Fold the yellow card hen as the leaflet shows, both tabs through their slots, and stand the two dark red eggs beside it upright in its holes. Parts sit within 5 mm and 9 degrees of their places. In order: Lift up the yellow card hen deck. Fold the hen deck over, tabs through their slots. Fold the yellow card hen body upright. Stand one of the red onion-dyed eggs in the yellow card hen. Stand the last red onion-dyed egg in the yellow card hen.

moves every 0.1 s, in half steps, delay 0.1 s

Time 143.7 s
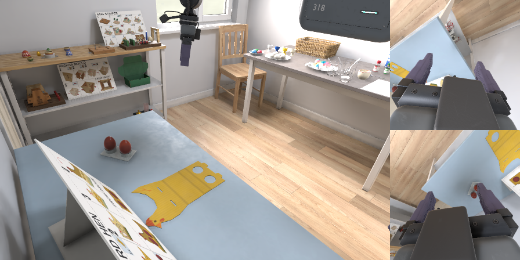C531 R489570481489599488507489401094e519478555 L591600311476597502495500400094e678512316

hold
B501497502
B503488506
B506477512
B509466518
B512457523
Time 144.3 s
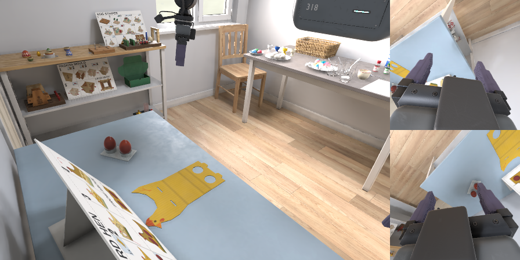C531 R481570483490599488511489401094e507478558 L589600316476597501499501400094e675512324

B514449527
B516443531
B517440533
B517439533
B517440532
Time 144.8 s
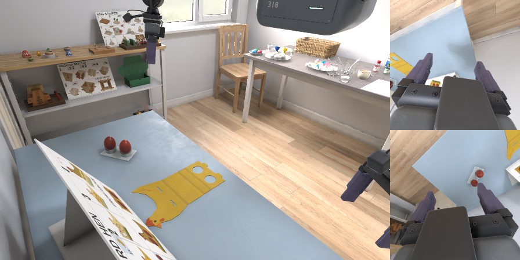C531 R451570486491599487522489403094e469478563 L578600334476597498511501401094e663512351

B516443531
B515449528
B512456524
B510465519
B507475514
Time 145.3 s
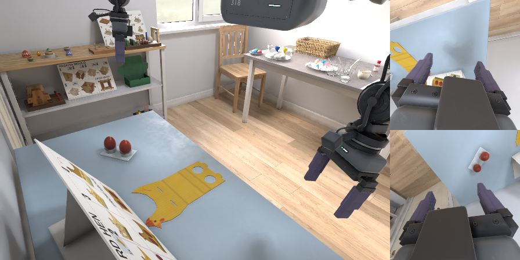C531 R425570486493599486532489406094e435478564 L567600347477597496521501402094e650512373

B504485508
hold
hold
hold
hold
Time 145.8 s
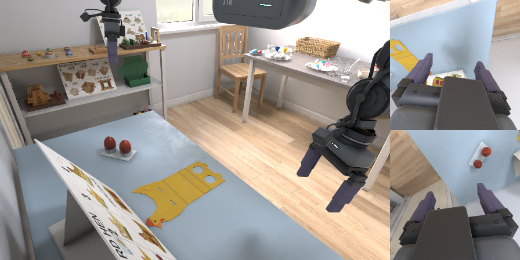C531 R422570485493599486533489406094e431478564 L566600348477597495522500402094e648512376

hold
hold
hold
R509502496497500497460 L487502517500488502460
R521506493494498493460 L471504535501474506460
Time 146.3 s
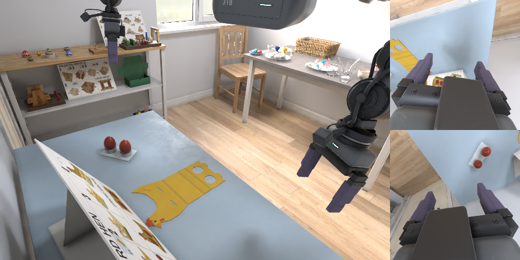C531 R422570484494599485533487407094e431477564 L564600350476597495526501403094e648513376

R533510491492498490460 L455510557504458509460
R546514486486496483500 L443514574507442513500
R559522481483494477460 L436518582512430516464
R565526477480492476460 L436522580515426519500
R568530476475492473472 L439522577515424519500
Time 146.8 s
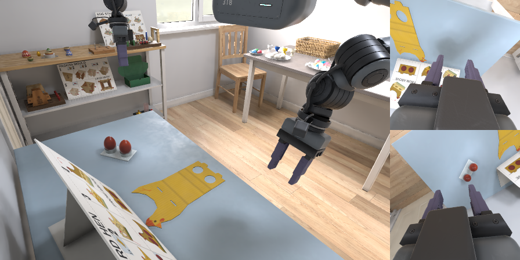C531 R436575480512595472534470411044e432476566 L549604369469594487572515433042e643522375

R567532477475492471500 L441522577515422521500
R565532479475490473500 L443522574517422523500
R565534479473488473500 L446522570519424522500
R563536480472488474500 L449524565522426524500
R561538480472488474500 L451524562524428525500
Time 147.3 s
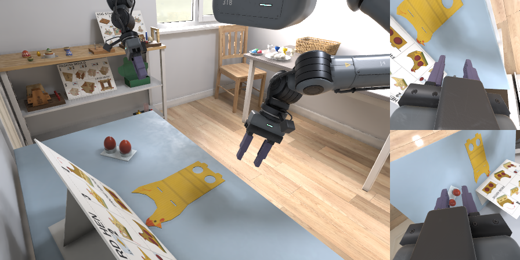C531 R454585474539579453530441425030e431482567 L533610389462590478592539502042e633542380

R559538481470488474500 L454524560525428527500
R557538481470486476500 L455524557523428528500e485544532
R554538486471486480500 L459524554522434526500e476528514
R548534485473488481500 L461520546520438524500e463520498
R546536486473490481500 L468520538522438526500e449510485
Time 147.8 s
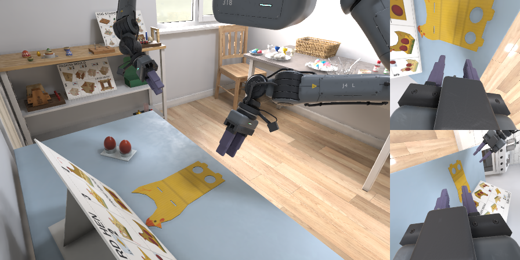C531 R471596469562551440522416451030e429502565 L520618406458585470552550569042e626554386

R544542486469488482500 L474524530527436529500e442506478
R541548489465488483500 L480526521527434531500e444512490
R535552490462488486500 L483526516528434535500e455524510
R529556493461488490500 L486526518531434536500e467532526
R525558492461490492500 L487526515530434534500
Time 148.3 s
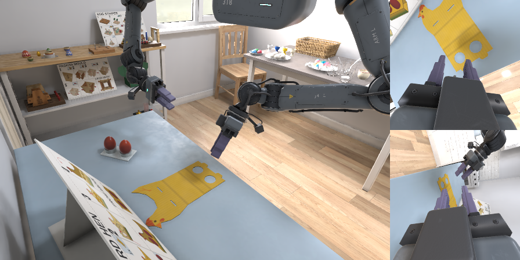C531 R480609467574522436514403482030e432528559 L515624412453581465491535593042e613559387

R521556493464492494500 L485526514530434534500
R518550496468492495500 L485526514528434533500
R512538499476492495500 L489524513523446528500
R508524498485496497500 L492516510517462521500
R505514497492498500500 L497508503511478512500
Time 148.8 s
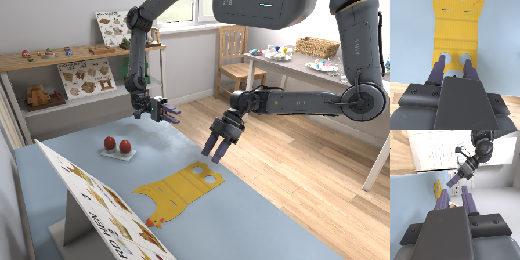C531 R485621466579500438508401510030e437545549 L512631416451577458436501577042e610570401

hold
R500500500500500500500 L498502500500498500500
hold
R498500500 L500500502
hold
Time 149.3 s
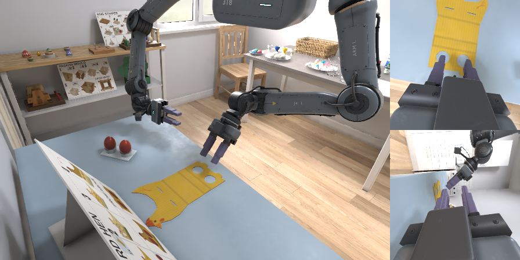C531 R485621466579500439508401511030e437546548 L512631416452577458434500575042e609571402

L497506495
L490518492e499498494
L485532487
L479542480
L480542482
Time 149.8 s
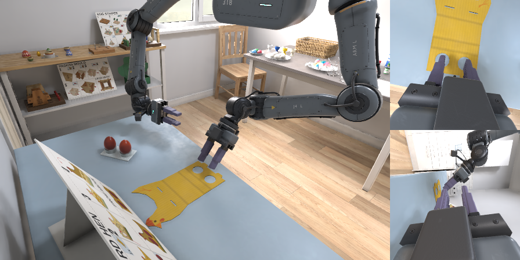C531 R485621465579500439508401511030e437546548 L508639412452577457434501575042e609571403

L488532490
L495522495
L497514497
hold
L500502500
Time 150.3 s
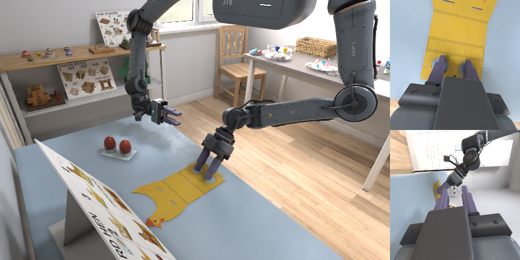C531 R485621465579500439508401511030e437546548 L506643411452577458434500575042e608572404

R500500500
hold
hold
hold
L500504500
hold
L500506500
hold
hold
L500506500500500500473
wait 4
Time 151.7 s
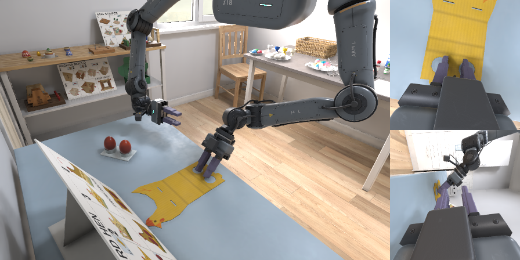C531 R485621465579500439508401511030e437546548 L507643411451576458434500575023e608572404

hold
L500502500
L500494500500500500490
R502500500 L501478504
R512500491 L503452514498496502500e487496489
R521500483 L508436527495494505500e475504499
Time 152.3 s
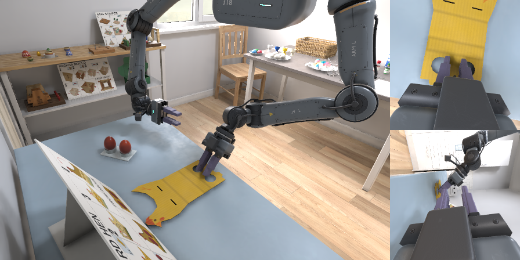C531 R485621465579500439509401511030e437546548 L507640412452576457434500575023e608571403

R526500480 L514438544492490508500e475522543
R530500479 L518446560492486508500e489538595
R530500479 L521454567492486508500e521542647
R530500479 L523464565491486506500e543532673
R528500479 L528470559491486504500e544512666
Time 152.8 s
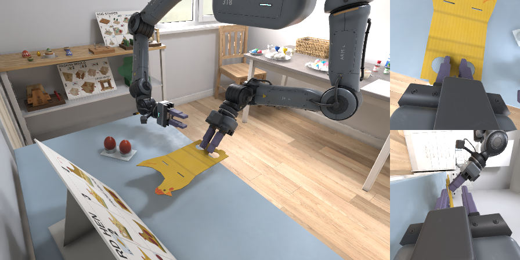C531 R494621458579500439508401511030e439550546 L512624428451570448426499568023e610579431

R524500480 L524472554493486504500e531496637
R521500483 L519478547497488503500e520488606
R514500489 L512486534498492500500e511488569
L505494515e505494530
R502500498
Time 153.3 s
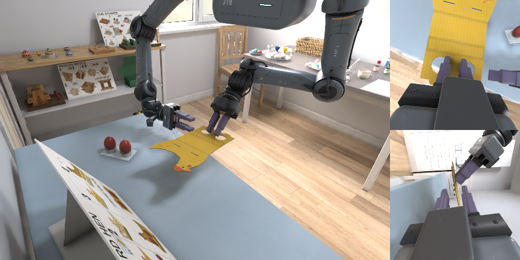C531 R499621455579500439508401511030e441552544 L516619438455567441421500561023e615577455

hold
R500500500
R503502497
R513502487
R525500476
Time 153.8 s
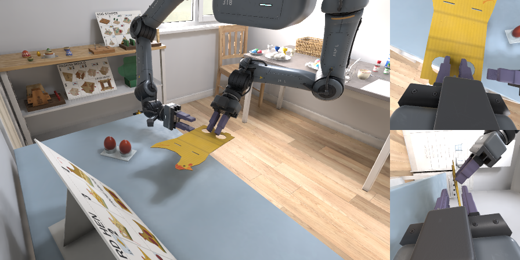C531 R500621454579500439508401511030e441553544 L516619438455567441421500561023e615577455

R536498467
R536500469502500498500
R528500477
R516500488
R505500497
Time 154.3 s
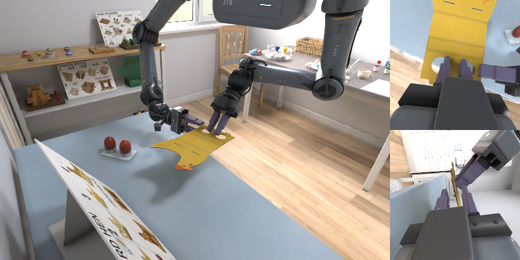C531 R508621447579499439507401510030e444557540 L516619438455567441421500561023e615577455

hold
R500500500
hold
R500500500500500500470
hold
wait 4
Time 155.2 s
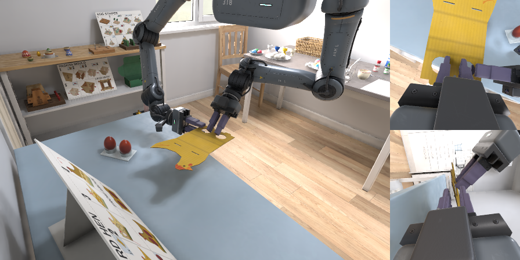C531 R508621447579500439507401510008e444557540 L516619438455567441421500561023e615577455

hold
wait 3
L500500500500500500511
hold
hold
hold
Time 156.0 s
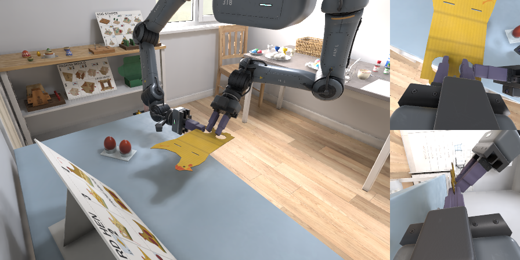C531 R508621447579500439507401510001e444557540 L516619438455567441421500561034e615577455

hold
hold
L502496500502502502500
L506488499504504501500e519496502
L512482489511508504500e541490499
R500500502498500502500 L515476476520514508500e566482473
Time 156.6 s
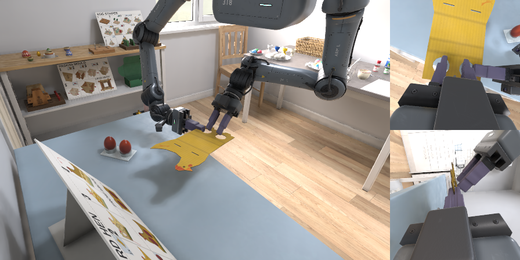C531 R508621447579500439507401510001e444557540 L517617437452569446423496563034e620576455

R502500500497500503500 L518478461523518509500e576480429
R504502499497500503500 L518486451523520511500
R502502502497500503500 L515490447523522513500
R503502503495500503500 L515492449523522513500
R505502505493500506500 L518492453523522513500
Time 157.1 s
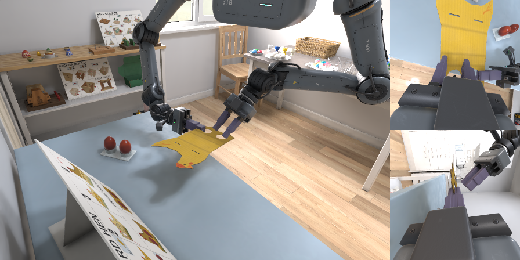C531 R509621448579500439510402514001e444557540 L521612425436572472438473574034e641566424

R505502505493500506500 L522492454522522514500
R503504505491500506500 L525492455522524514500
R504504507490500508500 L523490450526530517500
R506504509486500511500 L524484435531538520500
R506504509486500511500 L515478429535546521500
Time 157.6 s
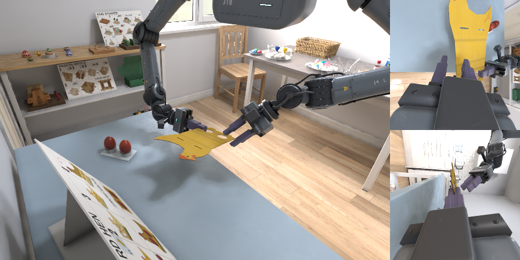C531 R510622449579500438518404523001e444557541 L528609410423564506464449578034e652538393

R506504507488500511500 L492478430541550519500
R504504507490500508500 L467478434543550517500
R499502504493500506500 L451478437544550513500
R500500502497500503500 L446480444543548511500
L449484456539540508500
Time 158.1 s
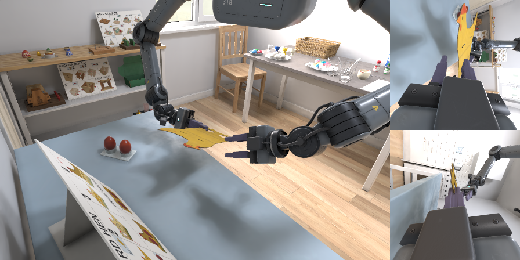C531 R511623451579500438525408531001e444557541 L520604393432539561506419559034e631542378

L454490469536536504500
L456496485532532505500e337486449
L450502507526528504500e345476465
L457508526519520502500
L464510541511510502500
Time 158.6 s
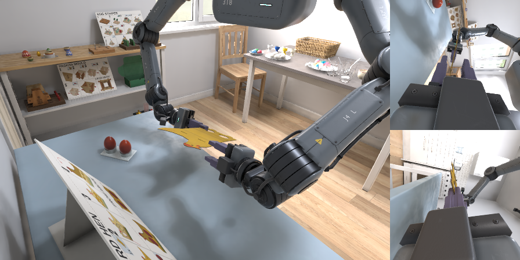C531 R511623451579500438525408531001e444557541 L508603391451517585522407531034e592541368

L475510543
L485508532
L488504519
hold
hold
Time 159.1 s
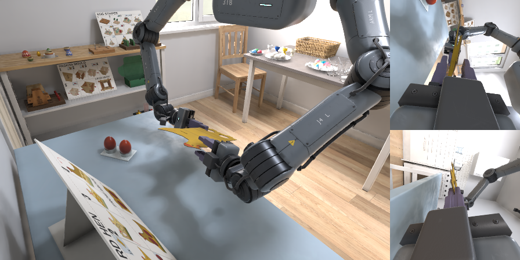C531 R511623451579500438525408531001e444557541 L504605399452515586523407529034e590544371

hold
hold
L500500500500502500466
hold
hold
hold
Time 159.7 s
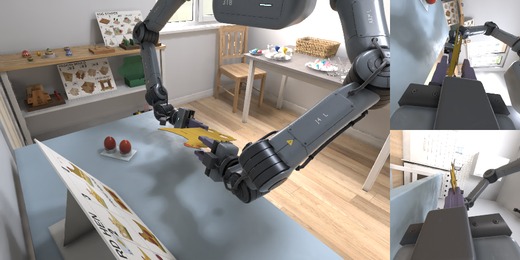C531 R511623451579500438525408531001e444557541 L504605399453515587523407529025e589544371

hold
hold
R500500500502500498500
R500496502508500492500 L500500500
R503490503521500485500 L500500500498500500500
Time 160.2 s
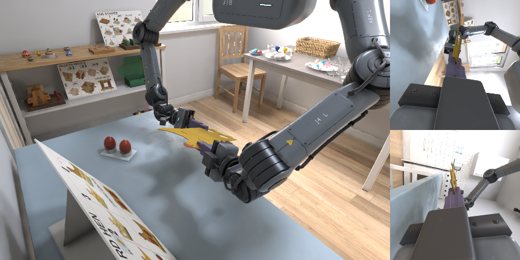C531 R511623451579500438522407528001e444557541 L504605399453516587523407529001e589544371

R503482503533500474500
R502476502545500465500 L500502500497500503500
R500470498554500457500 L500502498495500503500
R497466497559500452500 L498502500495500503500
R492466494561500451500 L498502500497500505500
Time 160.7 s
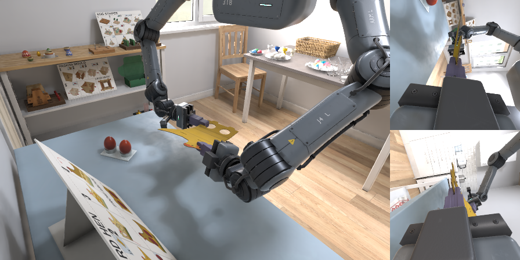C531 R512617451579500439492401490001e445555546 L504605398452517586525409532001e590544371

R491468488561500453500 L498502500497500505500
R488472482557502454500 L500502502495500503500
R485474481554502457500 L500502502495500503500
R485476477554502459500 L500502502497502503500
R482480475552502459500 L498502502497502503500
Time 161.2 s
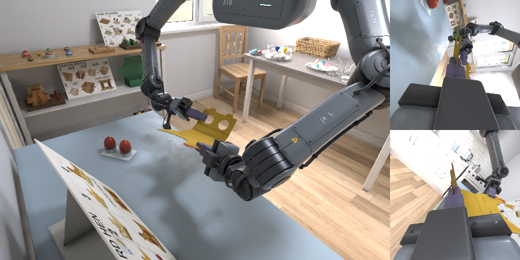C531 R509609448579500439455433441001e446554549 L504605398451519585528411536001e591544370

R480484474552502458500 L500502502495500503500
R480490474552500458500 L502502502495500503500
R482494473554500457500 L500502500495500503500
R482498475556502457500 L498502498495502505500
R485502479556502457500 L498502500495502505500
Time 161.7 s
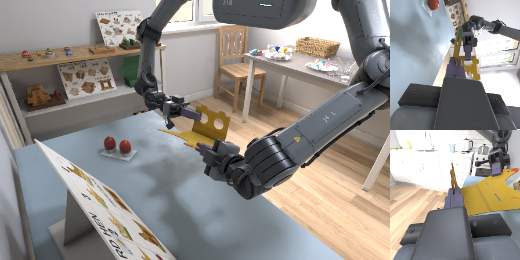C531 R503605441579500439439493421001e448557547 L503606398450521584531414540001e593544370

R486506483557500454500 L500502500495500503500
R488508484557500454500 L500502498
R488512484557500454500 L499502496497500503500
R486516485559500454500 L497504497495500505500
R486522483563500451500 L497508497492500508500
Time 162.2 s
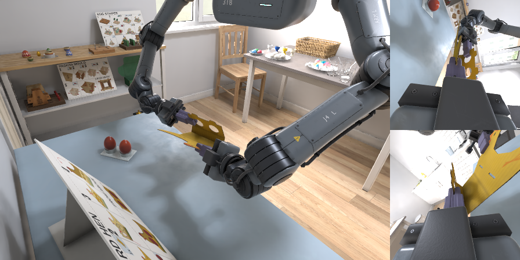C531 R499608436579500439453565440001e452562542 L503607398450523584535417544001e593544370

R485528481564500449500 L497510495488500509500
R485530481561500451500 L499512494482498512500
R485530481556498457500 L499514494479498517500
R487530480547500463500 L499516496477500517500
R488528482535500474500 L498516498475500518500
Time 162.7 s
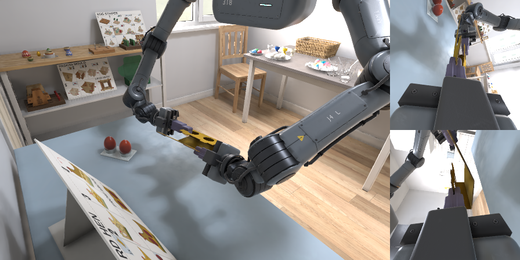C531 R495616431579500439487598483001e455567531 L502610396446529579543428555001e597544371

R488524484523500483500 L498516500477500517500
R491520488516500488500 L500516500481500517500
R492516490510500492500 L500512498485500514500
R494510491507500494500 L500508500488500509500
R497506495503500497500 L500504500493500506500
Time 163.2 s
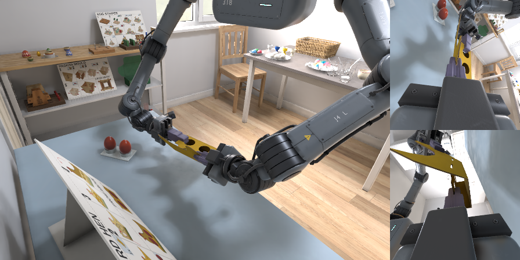C531 R493621427579500439501600502001e455569523 L502614396442535574552446566001e602545371

hold
hold
L498500500498500500500
L500500500
L503498503495500505500
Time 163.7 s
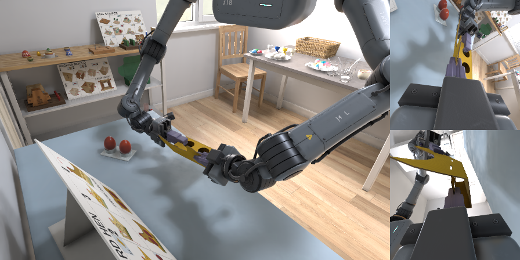C531 R492622427579500439502600502001e455569523 L502614396441536573553449568001e603545372

L503496505490500508500
L506496507488500509500
L506496507488500511500
L506496507486500511500
L506496509484500512500
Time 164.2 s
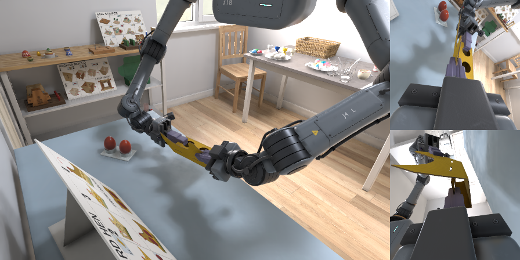C531 R492622427579500439501600502001e455569523 L503613398438538569556460572001e609545372

R500498500498500500500 L509494512481500515500
R500498502497500503500 L512494516474500520500
R502500502495500503500 L514496517470500523500
R502500502 L514496517470500523500
R502498500498500500500 L514496515474500522500
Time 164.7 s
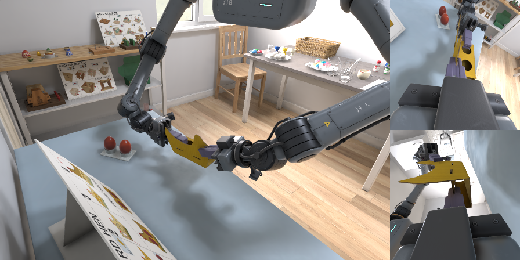C531 R493622427579500439500600499001e454568523 L506612402431542559561488579001e621543375

R500498500498500502500 L511498514480500519500
L506500509488500511500
hold
hold
R500500500500500498500
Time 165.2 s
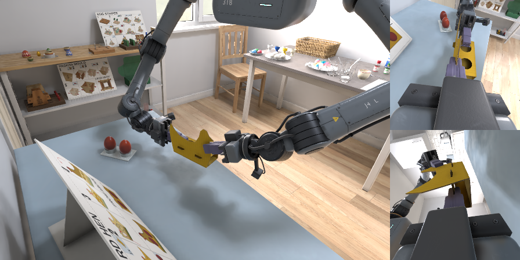C531 R493622427579501439498600498001e454568524 L508611404427541554561505579001e625543376

hold
hold
L500502500
hold
hold
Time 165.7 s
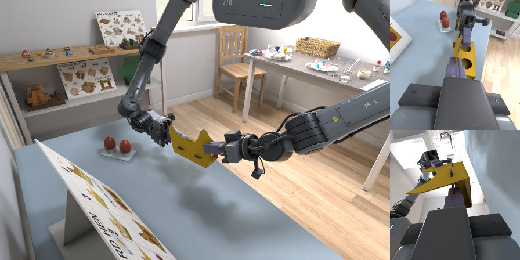C531 R493622427579500439498600498001e454568524 L508612404427541554561504579001e625543376

hold
R500498500500500500515
hold
hold
hold
hold
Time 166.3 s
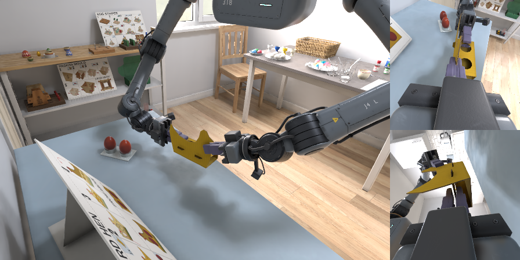C531 R493622427579500439498600498016e454568524 L508612404427541554561505579001e625543376

hold
R493500506
R481500515
R463500527500500502500 L500500500
R447500537501502506500 L500502500
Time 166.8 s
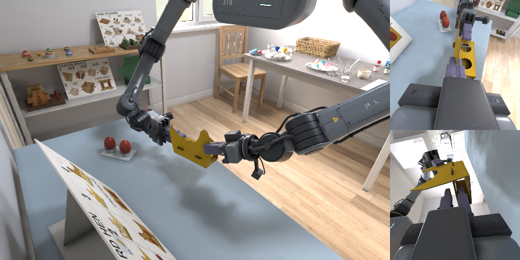C531 R488622430579501439498600498016e452567525 L508612404427541554561505579001e625543376

R440502536504506520500 L498514498
R443504529510510537500 L494532493502500498500
R443504521515516548500 L492546490503500495500e469514499
R441502513517518556500 L489554486e463518498
R441502511516518560500 L489552488502500498500
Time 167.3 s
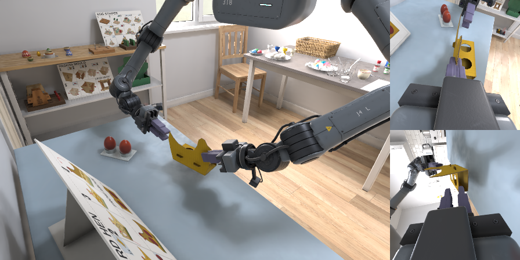C531 R470622438562539432457590513016e449559545 L506623401428542555561502579001e619546376

R439500512516520562500 L494540491502500498500
R437498512518520562500e490456554 L497526495
R438498514518518562500e488460540 L500516498
R436498515516518562500e493470532 L500508498
R438496516516520562500
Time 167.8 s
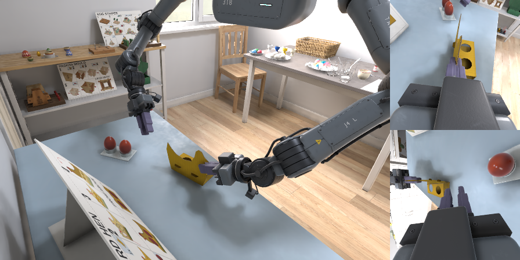C531 R454622441520572433422553533016e446548559 L505628401428542555561501579001e614549377

R438494516518520562500
R436494516518518560500
R446494514514516552500
R462496513511512539500
R477498509507508523500
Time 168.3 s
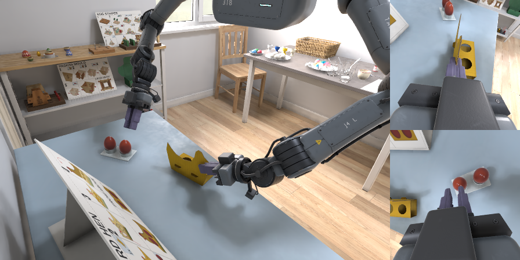C531 R439620445470578445414503551016e449549561 L505628400428542555561501579001e614549377

R490500502
hold
hold
hold
L500500500500500500500
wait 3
R500500500500500502537 L500500500500500500529
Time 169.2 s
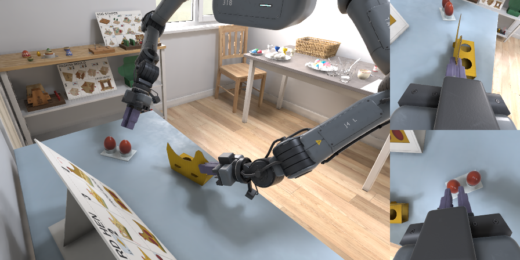C531 R438620445468578446414501552016e450550561 L505627400428542555561501579001e614549377

hold
hold
hold
hold
hold
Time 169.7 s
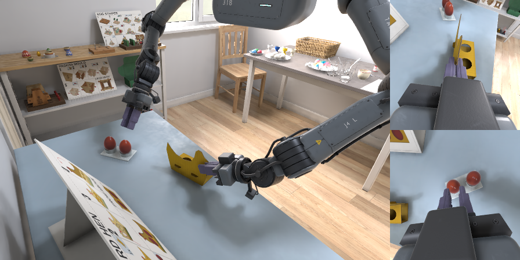C531 R438620445467577446414500552042e450550561 L505627400428542555561501579027e614549377

hold
hold
R500506498 L503500497
R500520492500506500500 L516496490500500498500
R500536482500510498500 L530488479497498497500
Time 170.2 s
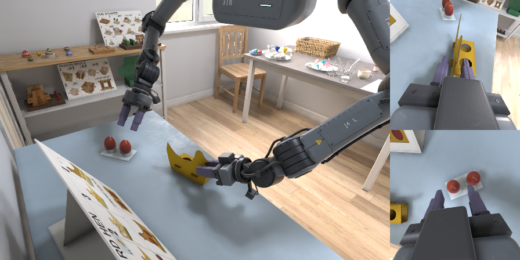C531 R438621445467577446415500552053e452552560 L506627400428542555561501579030e616548377

R500550473500512498500 L546476467497496497500
R494556473500512500500 L559470460499490494500
R490550474 L568466464495476485500
R487540478 L573466469490460476500
R489528488 L578468474489448468500
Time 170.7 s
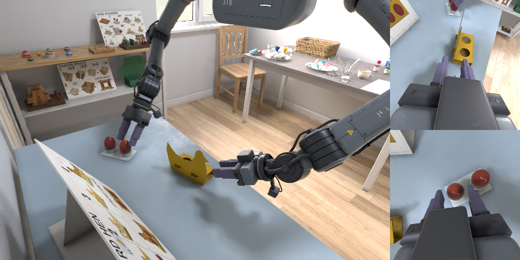C531 R436635437463578449419501559053e458562551 L523619390425554539545499589030e636536378

R492516494 L573470479489446468500
R497508497 L556476485490458476500
L535486490493474485500
L513494495496488493500
hold
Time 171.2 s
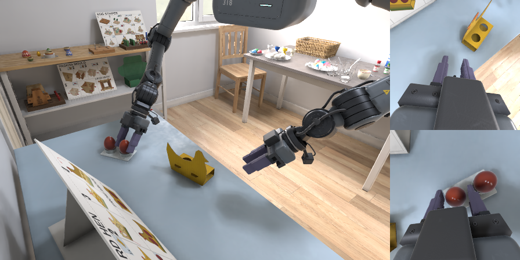C531 R435637436463578449419501559053e458563549 L537614387430571509513500599030e649523381

hold
hold
hold
R500500500500500500488
hold
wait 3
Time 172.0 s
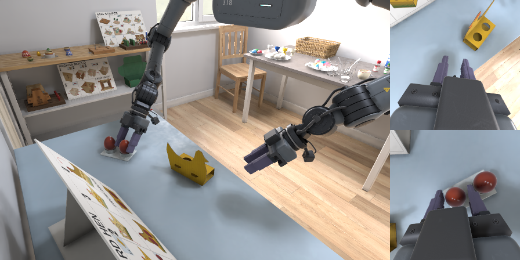C531 R435637436463578449419501559051e458563549 L537614387430571509513500599030e649524381

hold
R500498500500500500497
R500492500
R500482500
R501460504
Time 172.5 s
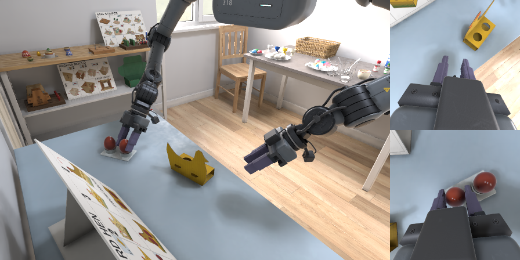C531 R435635436463578449419501559042e458563550 L537614387430571509513500599030e649524381

R506442507
R530442508502498500500e488482519
R557452506500496500500
R585472503500494500500
R607490501500490500500
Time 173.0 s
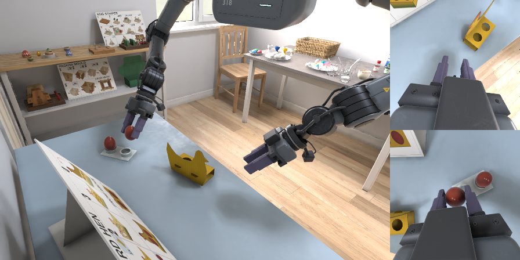C531 R450622438465578448417500556042e457560554 L536614387430571509513500599030e649524381

R616498498500490500500
R616498496500490500500
R608500486500492500500
R598502470500494502500
R587504452500496502500
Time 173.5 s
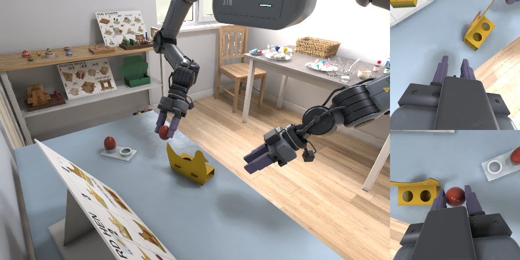C531 R478622435469578445413500549042e467570545 L536614387430571509513500599030e649524381

R581504439500496500500
R575506434e557538415
R573506432500498500500
R567508436
R559514444
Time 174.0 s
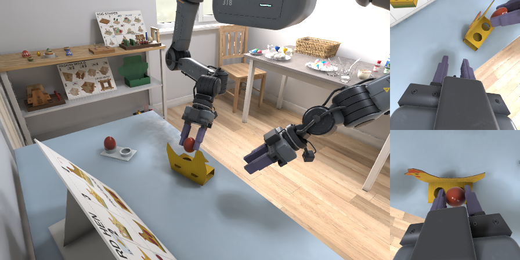C531 R499624417471578445412500547042e484580523 L537614387430571509513500599030e649524381

R540516460
R523514474
R510508488500498500500
R503502497
hold
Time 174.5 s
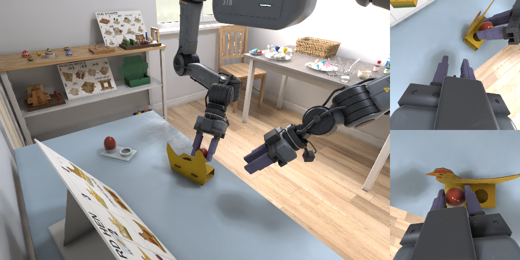C531 R505627411471578444412500547042e490581517 L537614387430571509513500599030e649524381

hold
R498506498
R495516497500502500500
R495524495
R495526495
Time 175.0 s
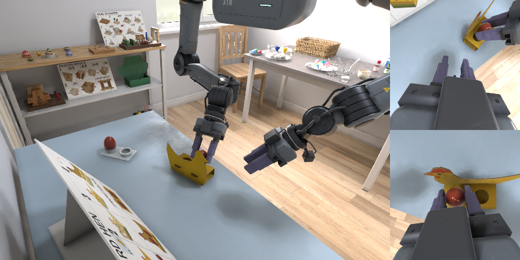C531 R504630410470578445412500547042e491581517 L537614387430571509513500599030e649524381

R495524497e496500501
R498520500e496500501
R500514500
R500510500
hold
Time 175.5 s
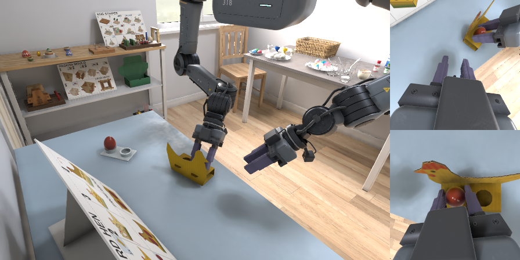C531 R504635410470578445412500547042e490581518 L537614387430571509513500599030e649524381

R500500500
hold
hold
R500500500500502500511
hold
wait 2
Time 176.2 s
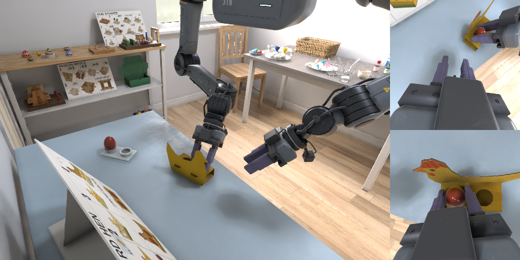C531 R504635410470578445412500548042e491581518 L537614387430571509513500599030e649524381

hold
hold
R503492503
R504480509
R506466517
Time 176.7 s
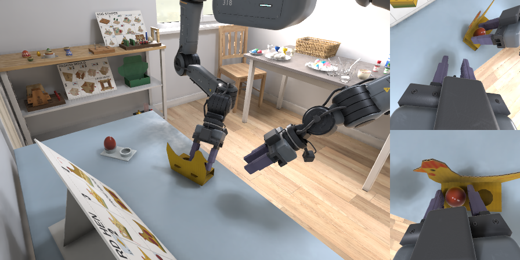C531 R504634410470578445412500548053e491581518 L537614387430571509513500599030e649524381

R508450527
R494448538
R468460550500504500500e468494530
R440472563500506502500e451488548
R422482571500508502500e441480567
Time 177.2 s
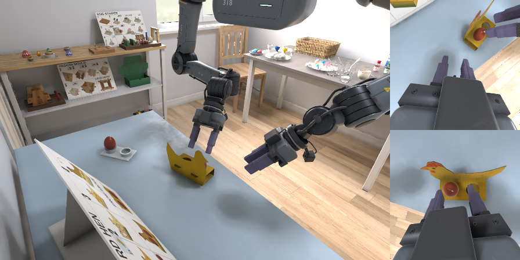C531 R501622420469578445413501549053e484579525 L537614387430571509513500599030e649523381

R414488573500508500500e433472577
R412488573500508500500e428462582
R409488568500508500500e426450580
R406490558498508500500e423440575
R399496545498510500500e422432565
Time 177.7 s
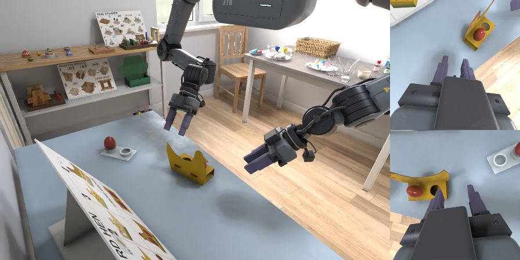C531 R476618440465578448417500556053e463567547 L537614387430571509513500599030e649524381

R392502530500510500500
R389504519500510500500
R387506515500512500500
R388506513500510500500
R390506512500510500500
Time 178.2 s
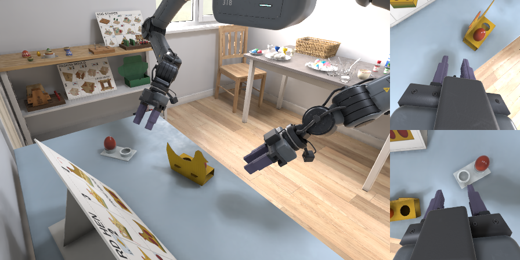C531 R445619447459577451423500564053e448551558 L537614387430571509513500599030e649524381

R405506513500510500500
R430504510500506498500
R460502505500504498500
hold
R498500500
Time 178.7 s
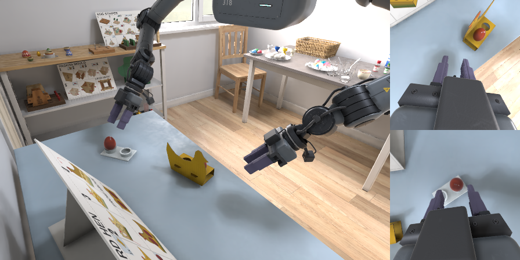C531 R426620449456577454428500569053e445547560 L537614387430571509513500599030e649524381

hold
hold
R497516495e498506490
R491534488
R483548481
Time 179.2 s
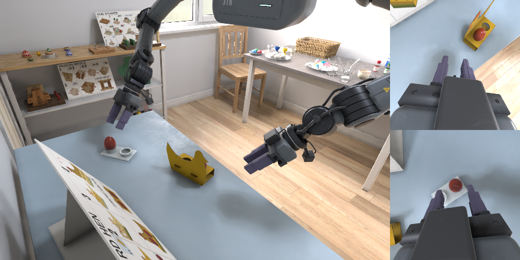C531 R425622448457577454427500569053e445548558 L537614387430571509513500599030e649524381

R481556478
R479552478
R481542480
R484530485
R492520492
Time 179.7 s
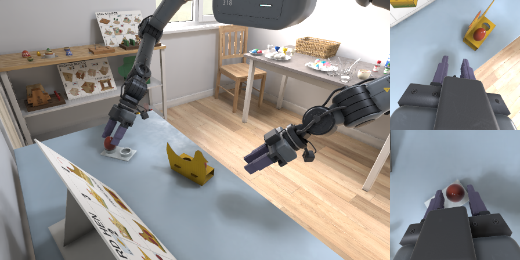C531 R419636442456577454428500569053e449556550 L537614387430571509513500599030e649524381

R497510495
hold
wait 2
R500500502500500500488
hold
hold
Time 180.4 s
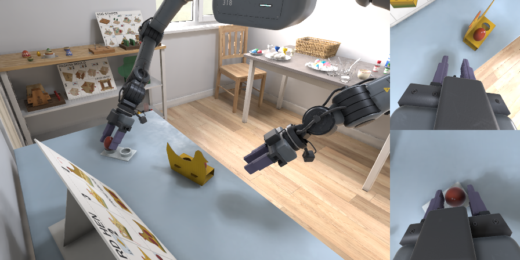C531 R419637442456577454427500569053e449557549 L537614387430571509513500599030e649524381

hold
hold
hold
R500494500
R500484500500500500497
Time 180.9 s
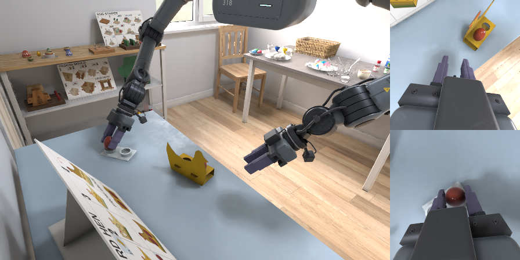C531 R419637442456577454428500569043e449557549 L537614387430571509513500599030e649524381

R500468502
R503450503
R519442504500498500500
R546448502500496500500e489480517
R575464497500492500500
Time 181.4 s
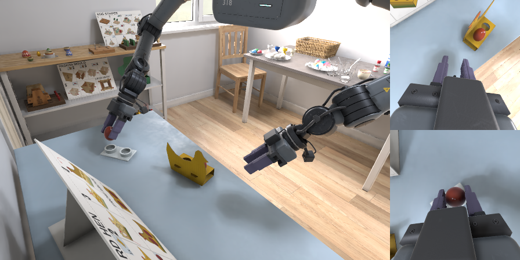C531 R424624443457577453426500568042e446552554 L536614387430571509513500599030e649524381

R598482490500490500500
R612496487500488500500
R614500487500486500500
R612498489500488500500
R612496489500488500500
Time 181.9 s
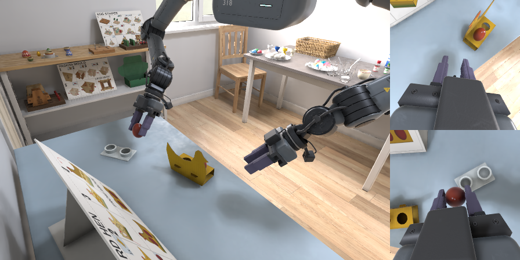C531 R457622440464578448419501558042e452558552 L536614387430571509513500599030e649524381

R611498483498488500500
R605502474500488502500
R594504460500490502500e547550436
R582508445500492500500e548546430
R568512438500494500500e548540432
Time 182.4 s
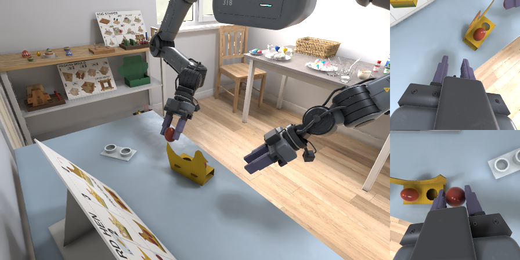C531 R482623431468577445413500550042e464571537 L537614387430571509513500599030e649523381

R559516442500496500500e546534438
R543516453500496500500
R526514470
R513510485
hold
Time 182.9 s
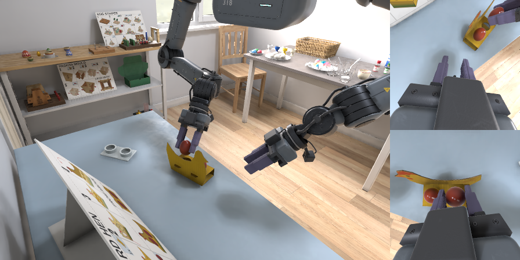C531 R492627420470577444412500548042e473577526 L537614387430571509513500599030e649524381

hold
hold
hold
R500508498
R498516498
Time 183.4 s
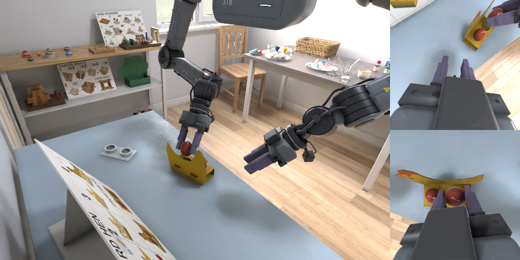C531 R492627420470577444412500548042e473577526 L537614387430571509513500599030e649524381

R497522497
R497526497
R500524498
R500520500
R500514500
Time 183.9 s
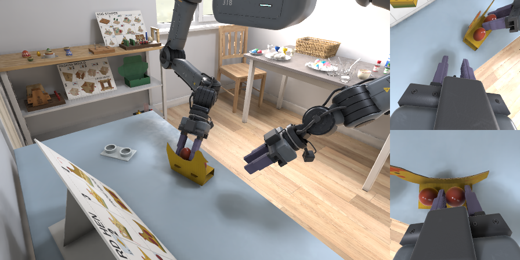C531 R492634419470577444412500548042e475577527 L537614387430571509513500599030e649524381

R500508500
hold
hold
hold
R500500500500500500509
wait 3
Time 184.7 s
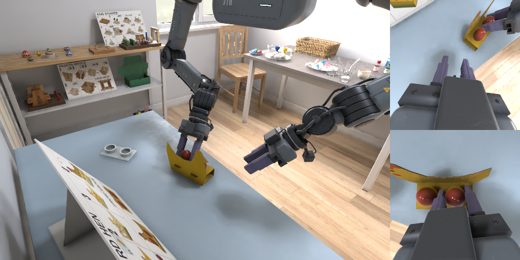C531 R492635419470577444412500548046e475577527 L537614387430571509513500599030e649524381

hold
hold
R501494504
R504482509
R510466516
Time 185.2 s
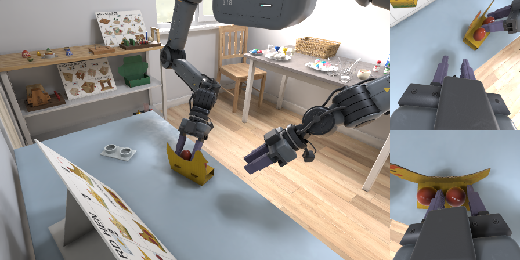C531 R492633420470577444412500548051e475577527 L537614387430571509513500599030e649524381

R514446524e491498496
R509436531e484496500
R498436535498496500500
R473448537498488502500
R445468537497480503500
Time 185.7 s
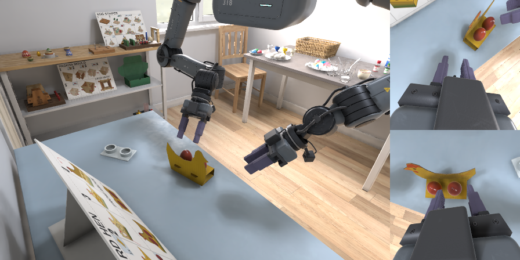C531 R492617429473577442410501543051e468574532 L537614386430571509513500599030e649524381

R424482538495476503500e381410590
R421490540494472501500e377388583
R420492538494472499500e393380571
R417496541494470499500e413376559
R416496544494468499500e429376549
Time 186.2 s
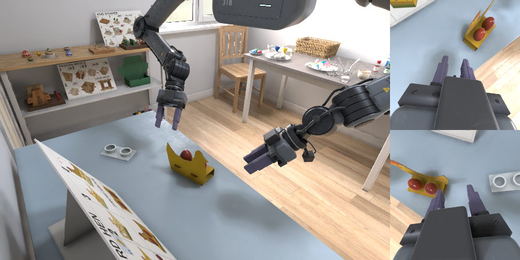C531 R470614439487572432402500519051e439545552 L537614387430571509513500599030e649523381

R429498539496474499500
R450498526498482500500
R476498512498490500500
hold
hold
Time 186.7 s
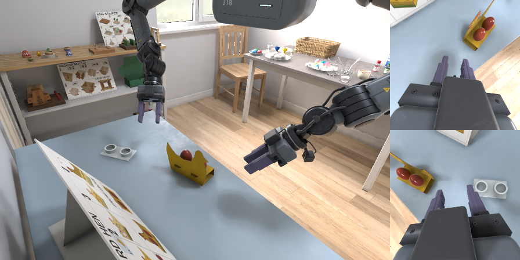C531 R458613445497571429400500505051e432530558 L537614387430571509513500599030e649524381

hold
hold
hold
hold
hold
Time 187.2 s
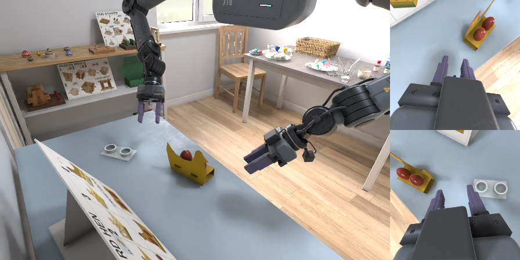C531 R459613445497571429400500505051e432530558 L537614387430571509513500599030e649524381

hold
hold
hold
hold
hold
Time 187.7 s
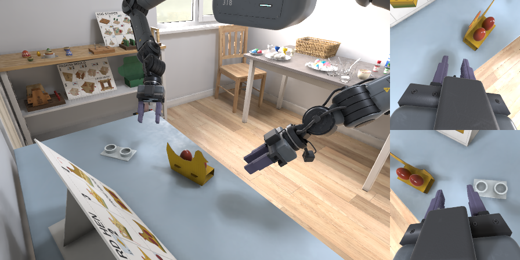C531 R459613445497571429400500505051e432530558 L537614387430571509513500599030e649524381

done
